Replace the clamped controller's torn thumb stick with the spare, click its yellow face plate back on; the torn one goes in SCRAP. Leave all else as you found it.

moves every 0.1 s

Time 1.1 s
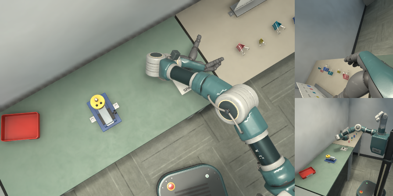C578 R559751350565516574570525433096t515488623i521606624m504606625r487607622l472604602e565702288

R500499499
B501504504
B504514513
B508529525
B512543537
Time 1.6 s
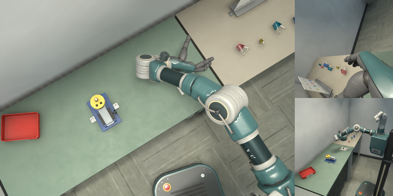C578 R545751350561517577573525436096t515488623i521606624m504606625r487607622l472604602e556702288

B514553546
R498500498 B515558551
B515558552
B514554548
B512547542
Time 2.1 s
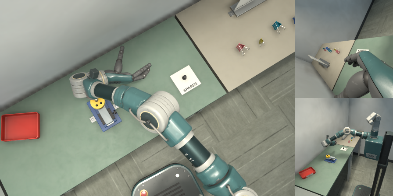C578 R485751341547516587583525450096t515488623i521606624m504606625r487607622l472604602e509702283

B509536532
B506522521
B502508508
hold
hold
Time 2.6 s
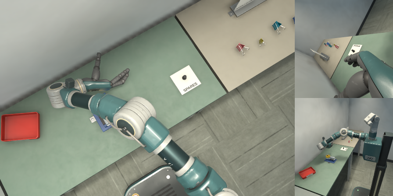C578 R470751337542517589585525455096t515488623i521606624m504606625r487607622l472604602e492702279

hold
hold
hold
hold
hold
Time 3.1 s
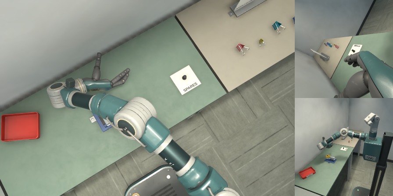C578 R470751337542516589586525455096t515488623i521606624m504606625r487607622l472604602e492702278

hold
hold
Ri499500500m500491500r500498500
Ri497500500m500470494r500475500l501490505
Ri495500500m501447474r501445484l504460505
Ri495500500m502449453r502441459l507438483
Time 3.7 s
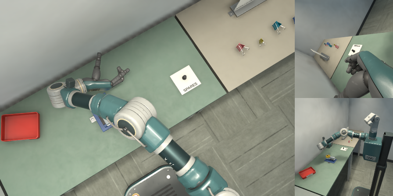C578 R470751337542516589586525455080t515488623i517605624m505562610r488564615l474577610e492702278

Rm502470457r502462446l506448457
Rr501487462l503476456
Rr501499484l500498475
Rr501500496l500501491
R500500498500499500500t500502501i500492502m500500499l501500496
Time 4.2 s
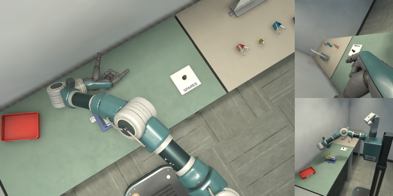C578 R470751337542516589586525455071t515488623i515605624m506543575r490540567l478539562e492702278

R500502493498494498500t500507502i500490502r500500499e505496504
R500504487495487496500t500512501i500491501e513490510
R499504483494483495500t500513501i500495500e517489513
R498504483494482495500i500496500e517492513
R498505484493483495500t500498500i500496501e516495512
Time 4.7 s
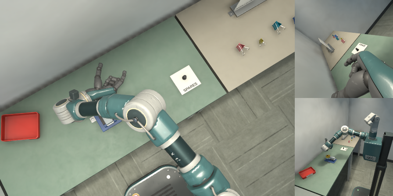C578 R468753331523522595595516473051t515503626i515593625m506544574r490540566l479539560e499697283

R498505485493483495500t500509501i501482501m500500498r500500498l500500498e516496511
R499505485494483495500t500499499i500499500m500500501r499500500l500500499e515497510
R498505484494482495500t500497498m500500501r500500501e513496508
R498505484494482495500t500493498m500500501r500500501l500500501
R498504485493483495500t500500499
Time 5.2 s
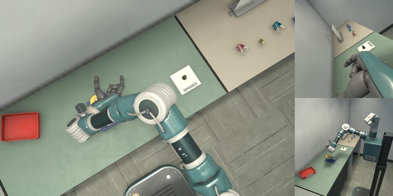C578 R466756324495532594600506504052t515500625i515590626m506544575r490540566l479539559e506694288

R498504485493483495500t500513501i500488500m500500498r500500499l500501499
R498505485494483495500t500501500i500500499m500500499r500501500l500501500
R498505485494483495500t500505500i500496500e511495505
R498505486493482494500t500496499i500507499m500500501r500500501l500500501e513495506
R497505486493482494500i500504500
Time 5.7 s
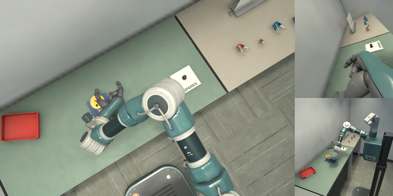C578 R464760316467547582593498538046t515505625i515588625m506544574r490540566l478539560e512689289

R498504486494483495500
R497504485494483495500
R497505486494482495500
R497505486493482495500e519499509
R497505486493483495500e524509515
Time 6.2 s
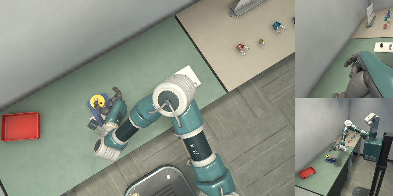C578 R462763308449559562576497565049t515503624i515591625m506544574r490540567l478539560e519685291

R497504487494483495500e526513516
R497504487494482495500e523505510
R496505486494482495500
R496504487494483495500
R497503491496489497500
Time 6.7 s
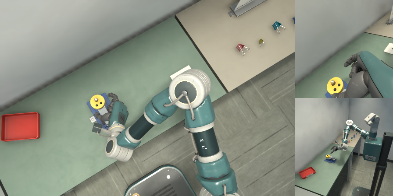C578 R460766301439570538553500585049t515503624i515591625m506544574r490540567l478539560e529687296

hold
R500500498
hold
R500499499500500500500
hold
R497503501
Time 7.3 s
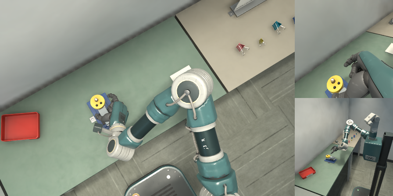C578 R460766301439570536551500586049t515503624i515591625m506544574r490540567l478539560e531686296

R491511506
R486520511
R484527515
R485530514
R489530509
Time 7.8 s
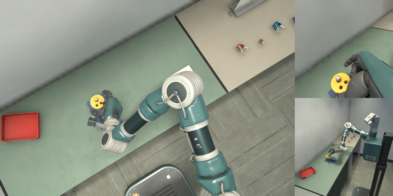C578 R453778307439570536551500586049t515503624i515591625m506544574r490540567l478539560e526694297

R494525504e494525504
R498516501e501522505
R500508500e505515505
hold
hold
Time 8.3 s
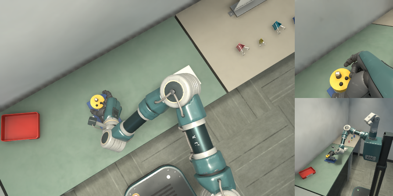C578 R452785308439570536551500586049t515503624i515591625m506544574r490540567l478539560e525703299

hold
hold
hold
R500499498
R500499497
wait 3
R499500500t500506500i500495500
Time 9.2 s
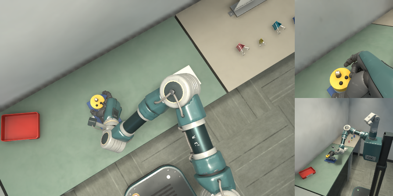C578 R452785308439570536551500586049t515503624i515591625m506544574r490540567l478539560e525703299

Rt500511500i500489500
R499500500t500512500i500488500
Rt500511500i500488500
Rt500502500i500498500r500500499
Rt501514498i501487498m500500498r500500498l501500498
Rt502527495i503474495m500500497r500500497
R500499499t503535492i504468491m500500497r500500497l501500497
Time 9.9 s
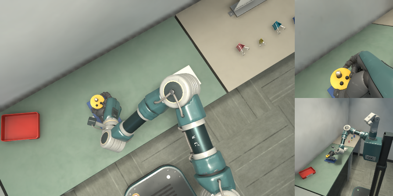C578 R452785308439570536551500586033t515513624i515579625m506544572r490540564l479539558e525703299

R500494499m500500497r500500497
R500488499t503537491i503466490m500500497r500500497l501500498
R500480499m500500497r500500497l500500498
R503478500m500500497r500500497l500500498
R515479508
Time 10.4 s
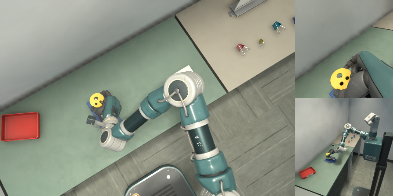C578 R452778309439570537551500586033t515513624i513578625m506544568r490540560l479540555e527699299

R528483516m500500497r500501497l500501498
R539493522
R543504524m500500497l500501498e545496506
R539520522m500501498r499501498l500501498e540514507
R531533518e533530508
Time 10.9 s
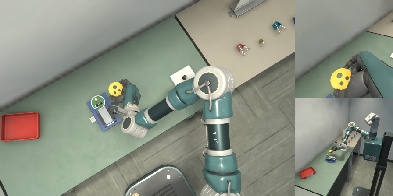C578 R472780321439570536551500586033t515513624i513578625m506544564r490541557l478541552e548696302

R520543511e517536507
R510542505m500501499r500502499
R503533500
R501522499
R500510499
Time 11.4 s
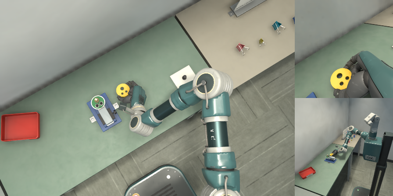C578 R476797323439570536551500586034t515513624i513578625m506546563r490543556l478541551e551711304

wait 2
R499500499t501528494i504474494
Rt500510499i501491499
Rt500499500i500501500
Rt500499500i500501500
Rt500499500i500502500
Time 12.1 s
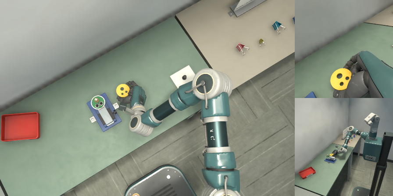C578 R476797323439570537551500586037t515510624i513580625m506546563r490543556l478541551e550712304

R500498499t500499500i500502500
R500490499t500495500i500506500m500499502r500499501l500499501
R499478498t501491499i501511500m500498506r500499502l500499504
R496465496t500493500i501508500m500498507r500498506l500499503
R491458493t500497500m500499507r500499504l501499506e500472496
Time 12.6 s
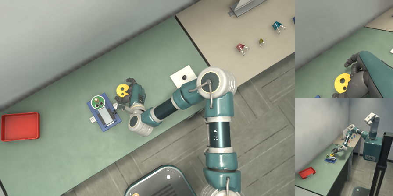C578 R476789323439570536551500586049t515503624i514590625m506543568r490542559l478540554e553707304

R480459487m500500506r500499507l501499504
R470466480t500501500l501499504
R463478476r500499503
R460488474i501500500m500500501r500500502
R464495477
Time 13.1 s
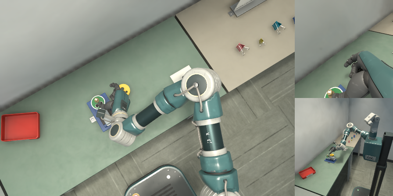C578 R459774312439570536551500586049t515503624i515590625m506543574r490540566l479539559e539699302

R473499481
R485500489
hold
hold
hold
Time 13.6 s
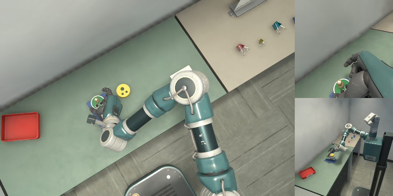C578 R453774309439570536551500586049t515503624i515590625m506543574r490540566l479539559e531700300

R496506501t501503500i500495500
R492512503t501509500i500490500
R492517503t500512500i500486500e490509499
R496516501t500512500i500487500
R499510499t500511500i500488500
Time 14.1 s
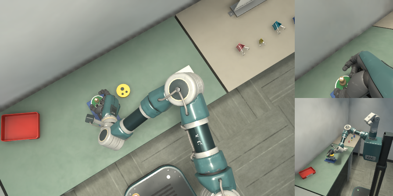C578 R451780310439570536551500586031t515514624i515576625m506543574r490540566l479539559e528703300

Rt500509500i500489500
Rt500508500i500489500
Rt500509500i500489500
Rt500510500i500495500
Rt500511500i500496500
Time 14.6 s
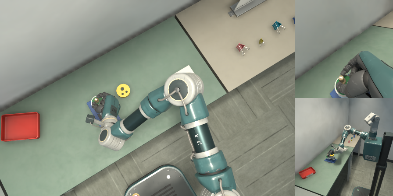C578 R451781310439570536551500586007t515530624i515561625m506543574r490541566l479539559e528704300

Rt500501499i500497499
Rt500504498i501491498m500500497r500500497l500501498
Rt500501500i500499500m500501500r500499500l500500501
R500496499t500507499i500498499m500500499r500500499l500500499
R499489499t501509499i501496499m500500497r500500497l500500498
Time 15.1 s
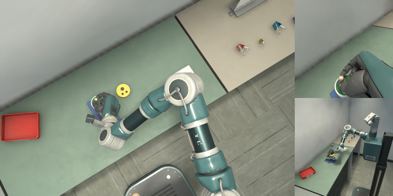C578 R451780310439570536551500586003t515533624i516559625m506544573r490540565l479539559e528704300

R492482497500498500500t501507498i501494498r500500497l501500497
R481478493500496500500m500500497r500500497l501501497
R470481489500492499500i501493498m500500497r500500497l501501498
R464488487500487499500m500500497l500500498
R459495487501485500500m500500497r500501497l500500498
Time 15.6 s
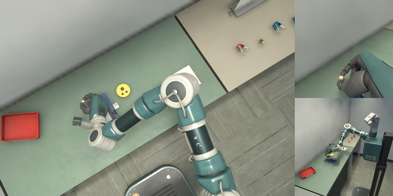C578 R438772306435571527539500592002t515534624i516558625m506544567r490540560l479540554e524699298

R454497485501485500500
R450499483500486500500m500501498l500501498
R449499482500487500500e471505487
R449500482500487500500r499501499l500501499e472505486
R449499483500487500500e472506485
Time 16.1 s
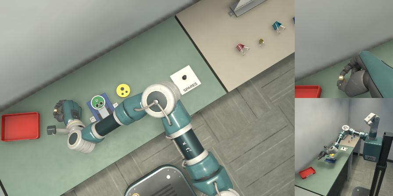C578 R411772297430571511515500599003t515534624i516558625m506545565r490542558l478541552e511701292

R449499483500487500500e474512486
R448499483500487501500e477526489
R448500483500487501500e481538491
R449500484500487500500e480542488
R453502485501486500500
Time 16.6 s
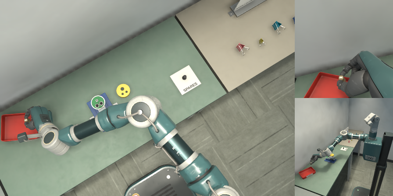C578 R384772288430571494491501600003t515534624i516558625m506545565r490542558l478541552e499714286

R458505486501483500500e485537485
R461512488500484501500e486543482
R464525491500487501500e481549473
R472532491500490501500e481540471
R485534495500492500500e488528478
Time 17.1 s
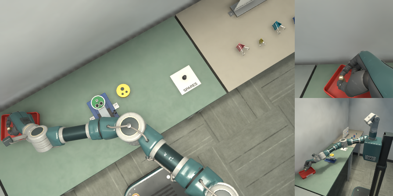C578 R366780282433571478469500595003t515534624i516558625m506545565r490542558l478541552e489733274

R495524499501495500500
R500512500
hold
hold
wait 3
R502499500
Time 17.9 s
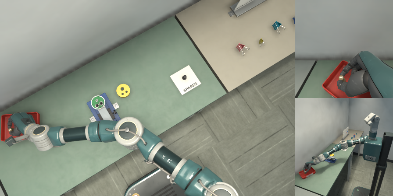C578 R365787281434571475465500594003t515534624i516558625m506545565r490542558l478541552e488737271

hold
R502499500
hold
hold
R501511500t501505499i501496499
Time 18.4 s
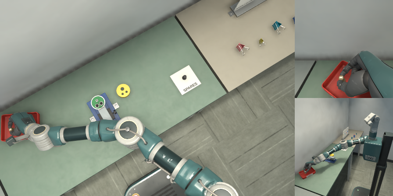C578 R365787282434571475465500594003t515534624i516558625m506545565r490542558l478541552e488737272

R501521500t500501500i500499500
R502521499t500499500i500501500
R502511499t500498500i500501500
R501504500t500498500i500502500
R501499499t500498500i499503500
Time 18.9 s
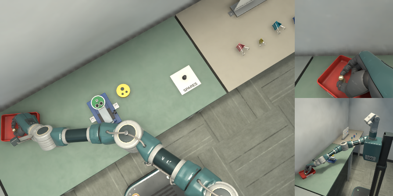C578 R365794282434571475465500594006t515531624i516560625m506545565r490542558l478541552e487741269

R501489498t500494500i499507500m500500502r500499502l500499501
R502476499t500488500i499512500m500498504r500500502l500499504
R508463501500504500500t500484500i499517500m500500503r501497504l500499503
R516456503500509500500t500482500i500518500m500500502r501498504
R527461504500511501500t500482500i500518500m500500505l501500502
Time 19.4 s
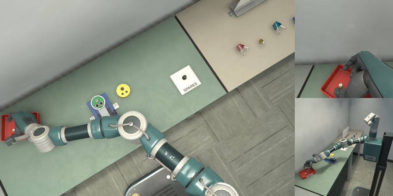C578 R369779283432571481473500596035t515512624i515581626m507544569r491539562l478540555e491734276

R537472507500511501500t500486500i500514500r500500502
R542484509500513500500m500500504r500500502
R543492509499516500500l500500502
R547498509499515500500
R552501510500514500500r500501501
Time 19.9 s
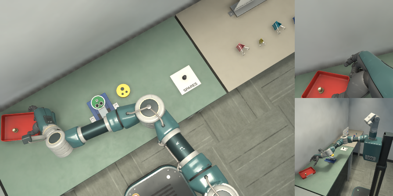C578 R392773288429570498497500600052t515501624i515592626m507544574r491539565l479540558e504731288

R555502512500513500500r499501502l500499502
R554502512500513500500
R554502512500513499500
R554502511500512499500e533497515
R554502511500512500500e531489514
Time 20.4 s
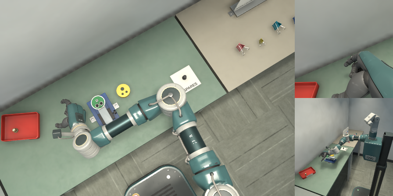C578 R420773296430570514519500598052t515501624i515592626m507544574r490540566l478539560e522732297

R554502511500513500500e528479513
R554501511500513499500e528482511
R554501512500513499500e530482510
R554502512499513499500e528478508
R553502512500513500500e526476506
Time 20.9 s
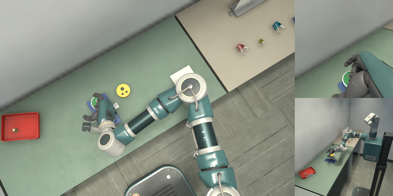C578 R449773303435570529541500591052t515501624i515592626m507544574r490540566l478539560e537721303

R553502511500513499500
R554502512500513499500
R554502512499513499500
R553501512500513500500
R552501511500513500500
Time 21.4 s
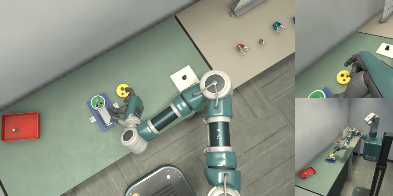C578 R474774309442570542559500581052t515501624i515592626m507544574r490540566l478539560e555718305

R552501511500512500500
R553500511500512499500
R553500512500513499500
R552500512500513500500
R551501511500513500500
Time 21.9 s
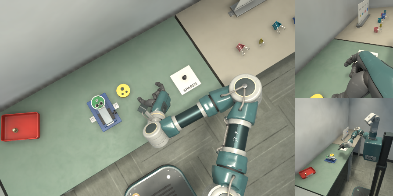C578 R505774317454570554577501564052t515501624i515592626m507544574r490540566l478539560e578719301

R549501511500515500500
R546502510500516500500
R544505510501514500500e525487489
R545508510501512499500
R546512511500510500500
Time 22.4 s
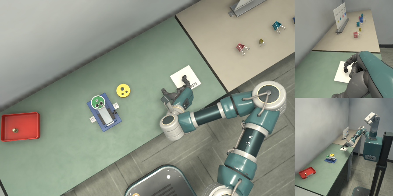C578 R530777323469570564590500543052t515501624i515592626m507544574r490540566l478539560e594716293

R547518510500509500500
R540519508500508500500
R528517506500507499500
R514510503
R504504500500502500500
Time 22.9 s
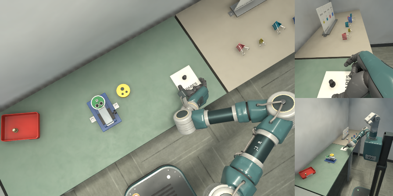C578 R546785327476570567594500533052t515501624i515592626m507544574r490540566l478539560e606718285

hold
hold
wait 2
R499498499
R498498499
hold
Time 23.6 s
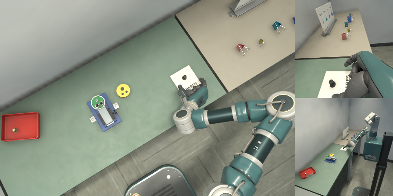C578 R546785327477570567595500533052t515501624i515592626m507544574r490540566l478539560e606718286

hold
hold
R497504504t500506500i500495500
R495508510t500512500i500490500
R493512514t500512500i500489500
R494513515t500511500i500489500
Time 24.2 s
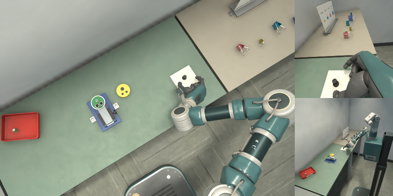C578 R545787330477570567595500533041t515509624i515585626m507544574r490540566l478539560e603719288

R494513514t500511500i500488500
R495512511t500509500i500488500
R497509506t500509500i500487500
R499505503t500509500i501487500
R499501500t500510500i500493500
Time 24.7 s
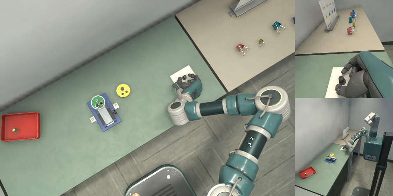C578 R542794336477570567595500533017t515523624i515567626m507544574r490540566l478539560e599721290

Rt500511500i501493500
Rt501502499i501495499r500500499l501500499
Rt501505498i502490497m500500497r500500497l501500497
Rt500502499i500497499m500499500r501500500l501500500
Rt500508499i500496499m500499499r500501499l500500499
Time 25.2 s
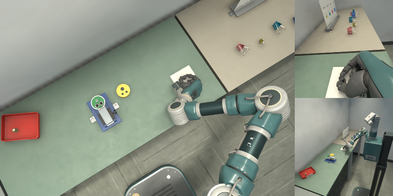C578 R542794336477570567595500533004t515531624i516557625m507544572r490540565l479539558e599721291

R500497499t500509498i500495499m500500497r500500497l500500498
R500487499500498500500m500500497r500500497
R498474498500496500500i501493498m500500497r500500497l501500497
R492461496500494500500m500500497r500500497
R484455494501492500500t501506499m500500497l501501498
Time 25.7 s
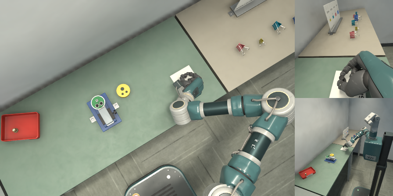C578 R541784336473570566593501537002t515534624i516558626m507544569r490540561l479539555e603718288

R473460491501490500500
R463471489500488500500m500500497r500501498l500501498
R453484487500488499500e475492517
R449494485500489500500e464494522
R447498484500490500500m500501499r499501499l500501499e458498522
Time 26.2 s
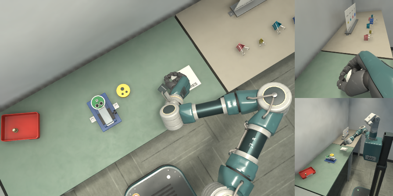C578 R521772330461570559584500555002t515533624i516558626m507544565r490541559l479540553e594714293

R447499483500491500500e457500521
R447500483501490500500e454501518
R447499484501490501500e456498515
R448500484500491500500
R448499484500491500500
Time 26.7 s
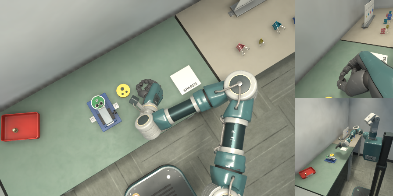C578 R493771322452570552573500568003t515533624i516558626m507545565r490541558l478541552e570713303

R447499483500491500500
R447500484500490500500e452491503
R447499484500489500500e453487500
R448500484500489500500e458494498
R452504485500490500500e464503497
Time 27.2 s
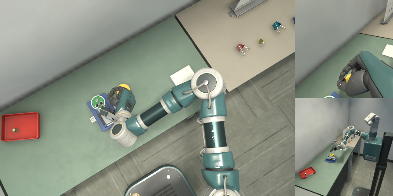C578 R464772314443570543560500580003t515533624i516558626m507545565r490541558l478541552e545711304

R457508487500491500500e470506497
R470513490500493500500e478508497
R482516494500496500500
R493512497500498501500
hold
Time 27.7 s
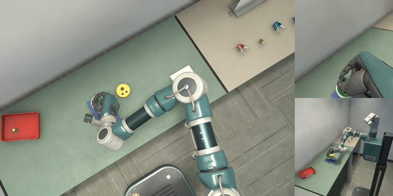C578 R450778310439571537552500586003t515533624i516558626m507545565r490541558l478541552e534715303

hold
hold
hold
R499501499
R499503499
R500504498
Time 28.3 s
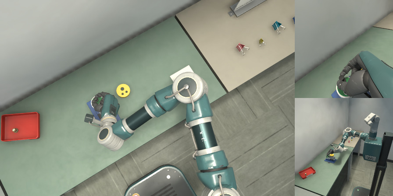C578 R450779310439570536551500586003t515533624i516558626m507545565r490541558l478541552e534715303

R500504498
R500504498
R499504499
R500503499
R500501499
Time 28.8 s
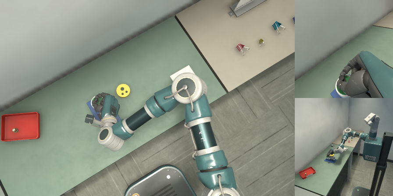C578 R450781310439570536551500586003t515533624i516558626m507545565r490541558l478541552e534716303

hold
hold
Rt500503499i500496499
R500500499t500501500i500499500
Rt500499500i500501500
Rt500498500i500502500
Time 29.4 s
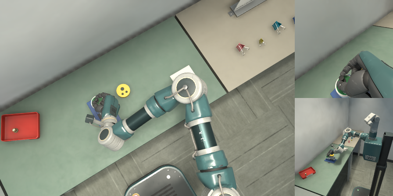C578 R450781310439570536551500586005t515532625i516559626m507545565r490541558l478541552e534717303

Rt500498500i500502500
R499498499t500497500i499503500
R500490499t500492500i499509500m500500502r500500502l500499502
R503482499t500487500i499514500r501498503l500498503
R517479502t500484500i500517500m500498505r500499506l500499502
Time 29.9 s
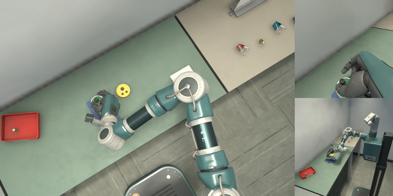C578 R451777310439570536551500586017t515524625i515568626m507545566r490541560l478540554e535714303

R533483506t500483500i500518500m499499504l500500502
R545493509t500483500i500517500m499500506l500500502
R550504510i500512499m500500505r500500502
R549514509t500494499i500506499m500500504r500500502l500500502
R546519508l501500502e546506497
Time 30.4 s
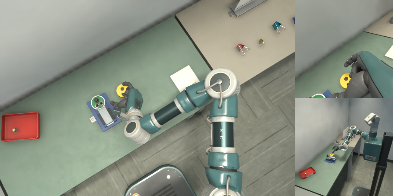C578 R475777315438570536551500586049t515503624i515591625m506544574r490540565l478540557e558712304

R538520507e538504496
R529517505e529504496
R516510502l500500501e516504497
Re507502499
R499500499500500499500l500499501
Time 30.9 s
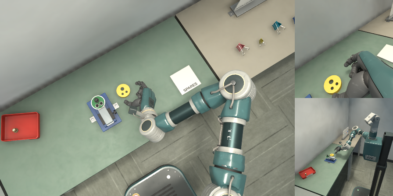C578 R486783317438570536551500586049t515503624i515591625m506544574r490540566l478540559e570714303

hold
R500499499
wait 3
R500500499
hold
hold
R493505503500502500500
R486512507500503500500
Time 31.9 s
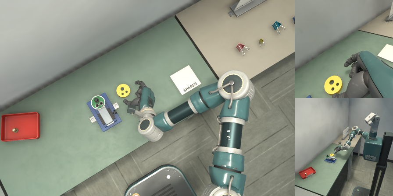C578 R484784319439570537553500585049t515503624i515591625m506544574r490540566l478539560e569714303

R480518510500504500500
R481521510500504500500
R486523507500503500500
R492522504
R496516501
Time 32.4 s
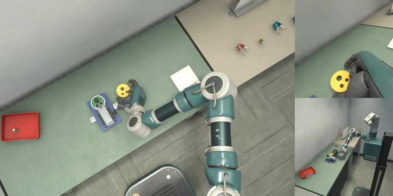C578 R477795323441570540557500582049t515503624i515591625m506544574r490540566l478539560e558722304

R499509499
hold
R500501499
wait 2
Rt500505500i500496500
Rt500511500i500491500
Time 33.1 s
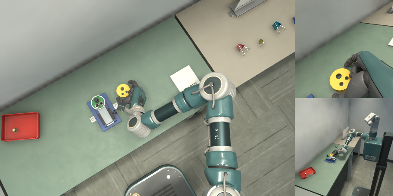C578 R477797323441570540556501583049t515503624i515590625m506544574r490540566l478539560e557723304

Rt500514500i500487500
Rt500513500i500487500
Rt500506500i500492500
Rt500510499i501488499m500500499r500500499l501500499
Rt502523496i503476496m500500497r500500497l501500497
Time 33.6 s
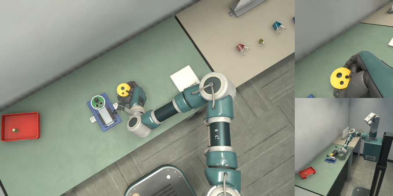C578 R477797323441570540557500582034t515513624i515581625m506544574r490540566l478539559e557723304

Rt502534492i504466491
R499497499m500500497r500500497l501500497
R499486499t502535491i504465490m500500497r500500497l501501497
R498472498m500500497
R495458495m500500497r500500497l500500498e504476501
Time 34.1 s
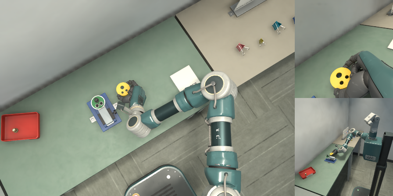C578 R477792323441571540556500583032t515514624i516580625m506544569r490540561l479540555e558720304

R488451492501499500500t503535491m500500497r500501497l500500498e498473500
R476457485e484476501
R465469479500499500500m500500497r500501498l500501498
R457484475500499500500
R456496474500499500500t504535490m500500497r500501498l500501499
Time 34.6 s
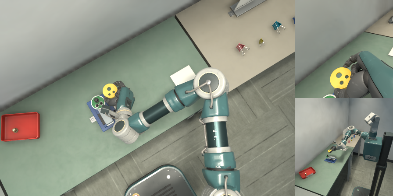C578 R463773315441570539555500583032t514514624i517580625m506544565r490541558l479540552e547711304

R465506477
R476509484
R489507492t504535491m500501499r499501499l500501499
R496502497
R500500498500499500500
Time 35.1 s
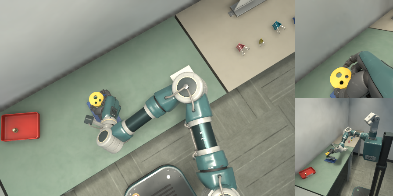C578 R452776309440570539555500584032t515515624i517580625m506544563r490542556l478541551e534715303

hold
hold
R499503498500500501500
R499507497500500503500t505535490r500501500
R499510497
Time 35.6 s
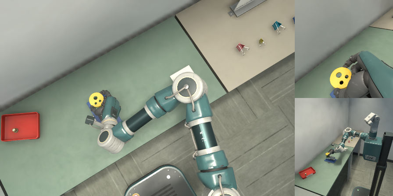C578 R452777308439570538554501584033t515514624i517580625m506545562r489542556l478542551e534716303

R499510498
R499510498
R500510499
R500510499
R500511499
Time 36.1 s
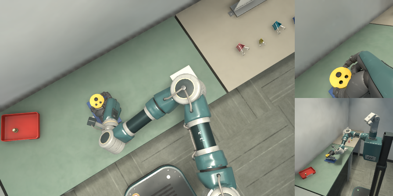C578 R452783308438569538554502584033t518515624i517580625m506545562r490543556l478542551e533719302

R500510499
R500509499
R500510499
R499511499
R499510500t499535491
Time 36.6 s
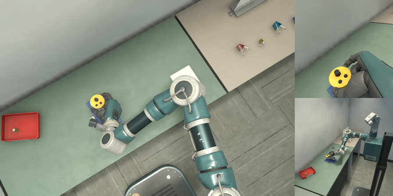C578 R452786308438568539554501584033t520514624i518580625m506545562r490543556l478542551e533721302

hold
R499504500
R499500500
R499497500
R499495499
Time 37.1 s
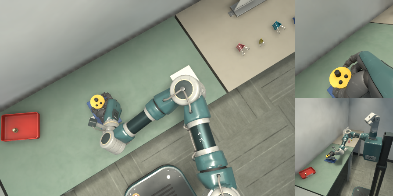C578 R452785308438569539554501584033t518514624i517579625m506545562r490543556l478542551e533721302

hold
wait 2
Rt502519497i501482497
Rt501500500i500499500
Rt500499500i500501500
Rt500499500i501501500
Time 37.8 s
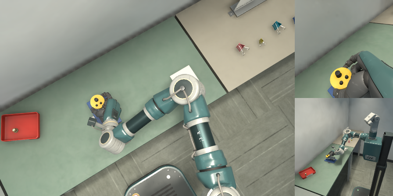C578 R452785308439569538554502584036t516512624i516581625m506545562r490543556l478542551e533720302

R500499499t500499500i501501500
R500498499t501498500i501502500
R500489499t500491499i500508500m500499504r500498503l500499503
R502478497t499487499i499514500m500499506r500497504
R509467493t499487500i499514500m500500507r500498506l501498506
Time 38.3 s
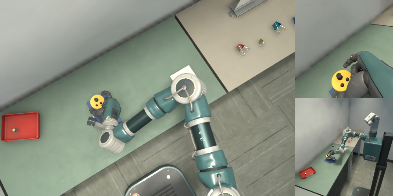C578 R452780308438569538554502584048t516504624i516590625m506544566r490541559l478541553e534718303

R518460487t499493500i499507500m500500506l501499504e514471502
R527461482m500500506l500500503e516462500
R532466479i500499500r500500502l500500502e518464499
R530474480i500499500r500500502e515467497
R524480484r500500502e511473496
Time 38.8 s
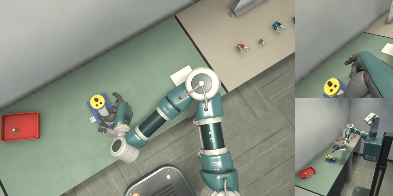C578 R465762299438569538554502584058t515497624i515597625m506544574r490540564l478540558e542701303

R513490490r500500502l501500501e507485498
hold
hold
R499500499l500499501
hold
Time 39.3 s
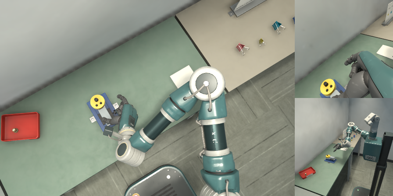C578 R469760297438569538554502584058t515497624i515597625m506544574r490540566l479540559e544697302

hold
hold
hold
hold
hold
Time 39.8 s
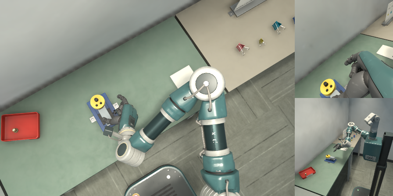C578 R469760297438569538554502584058t515497624i515597625m506544574r490540566l478539560e544697302

hold
hold
hold
hold
hold
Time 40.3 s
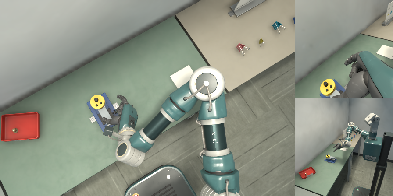C578 R469760297438569538554502584058t515497624i515597625m506544574r490540566l478539560e544697302

done
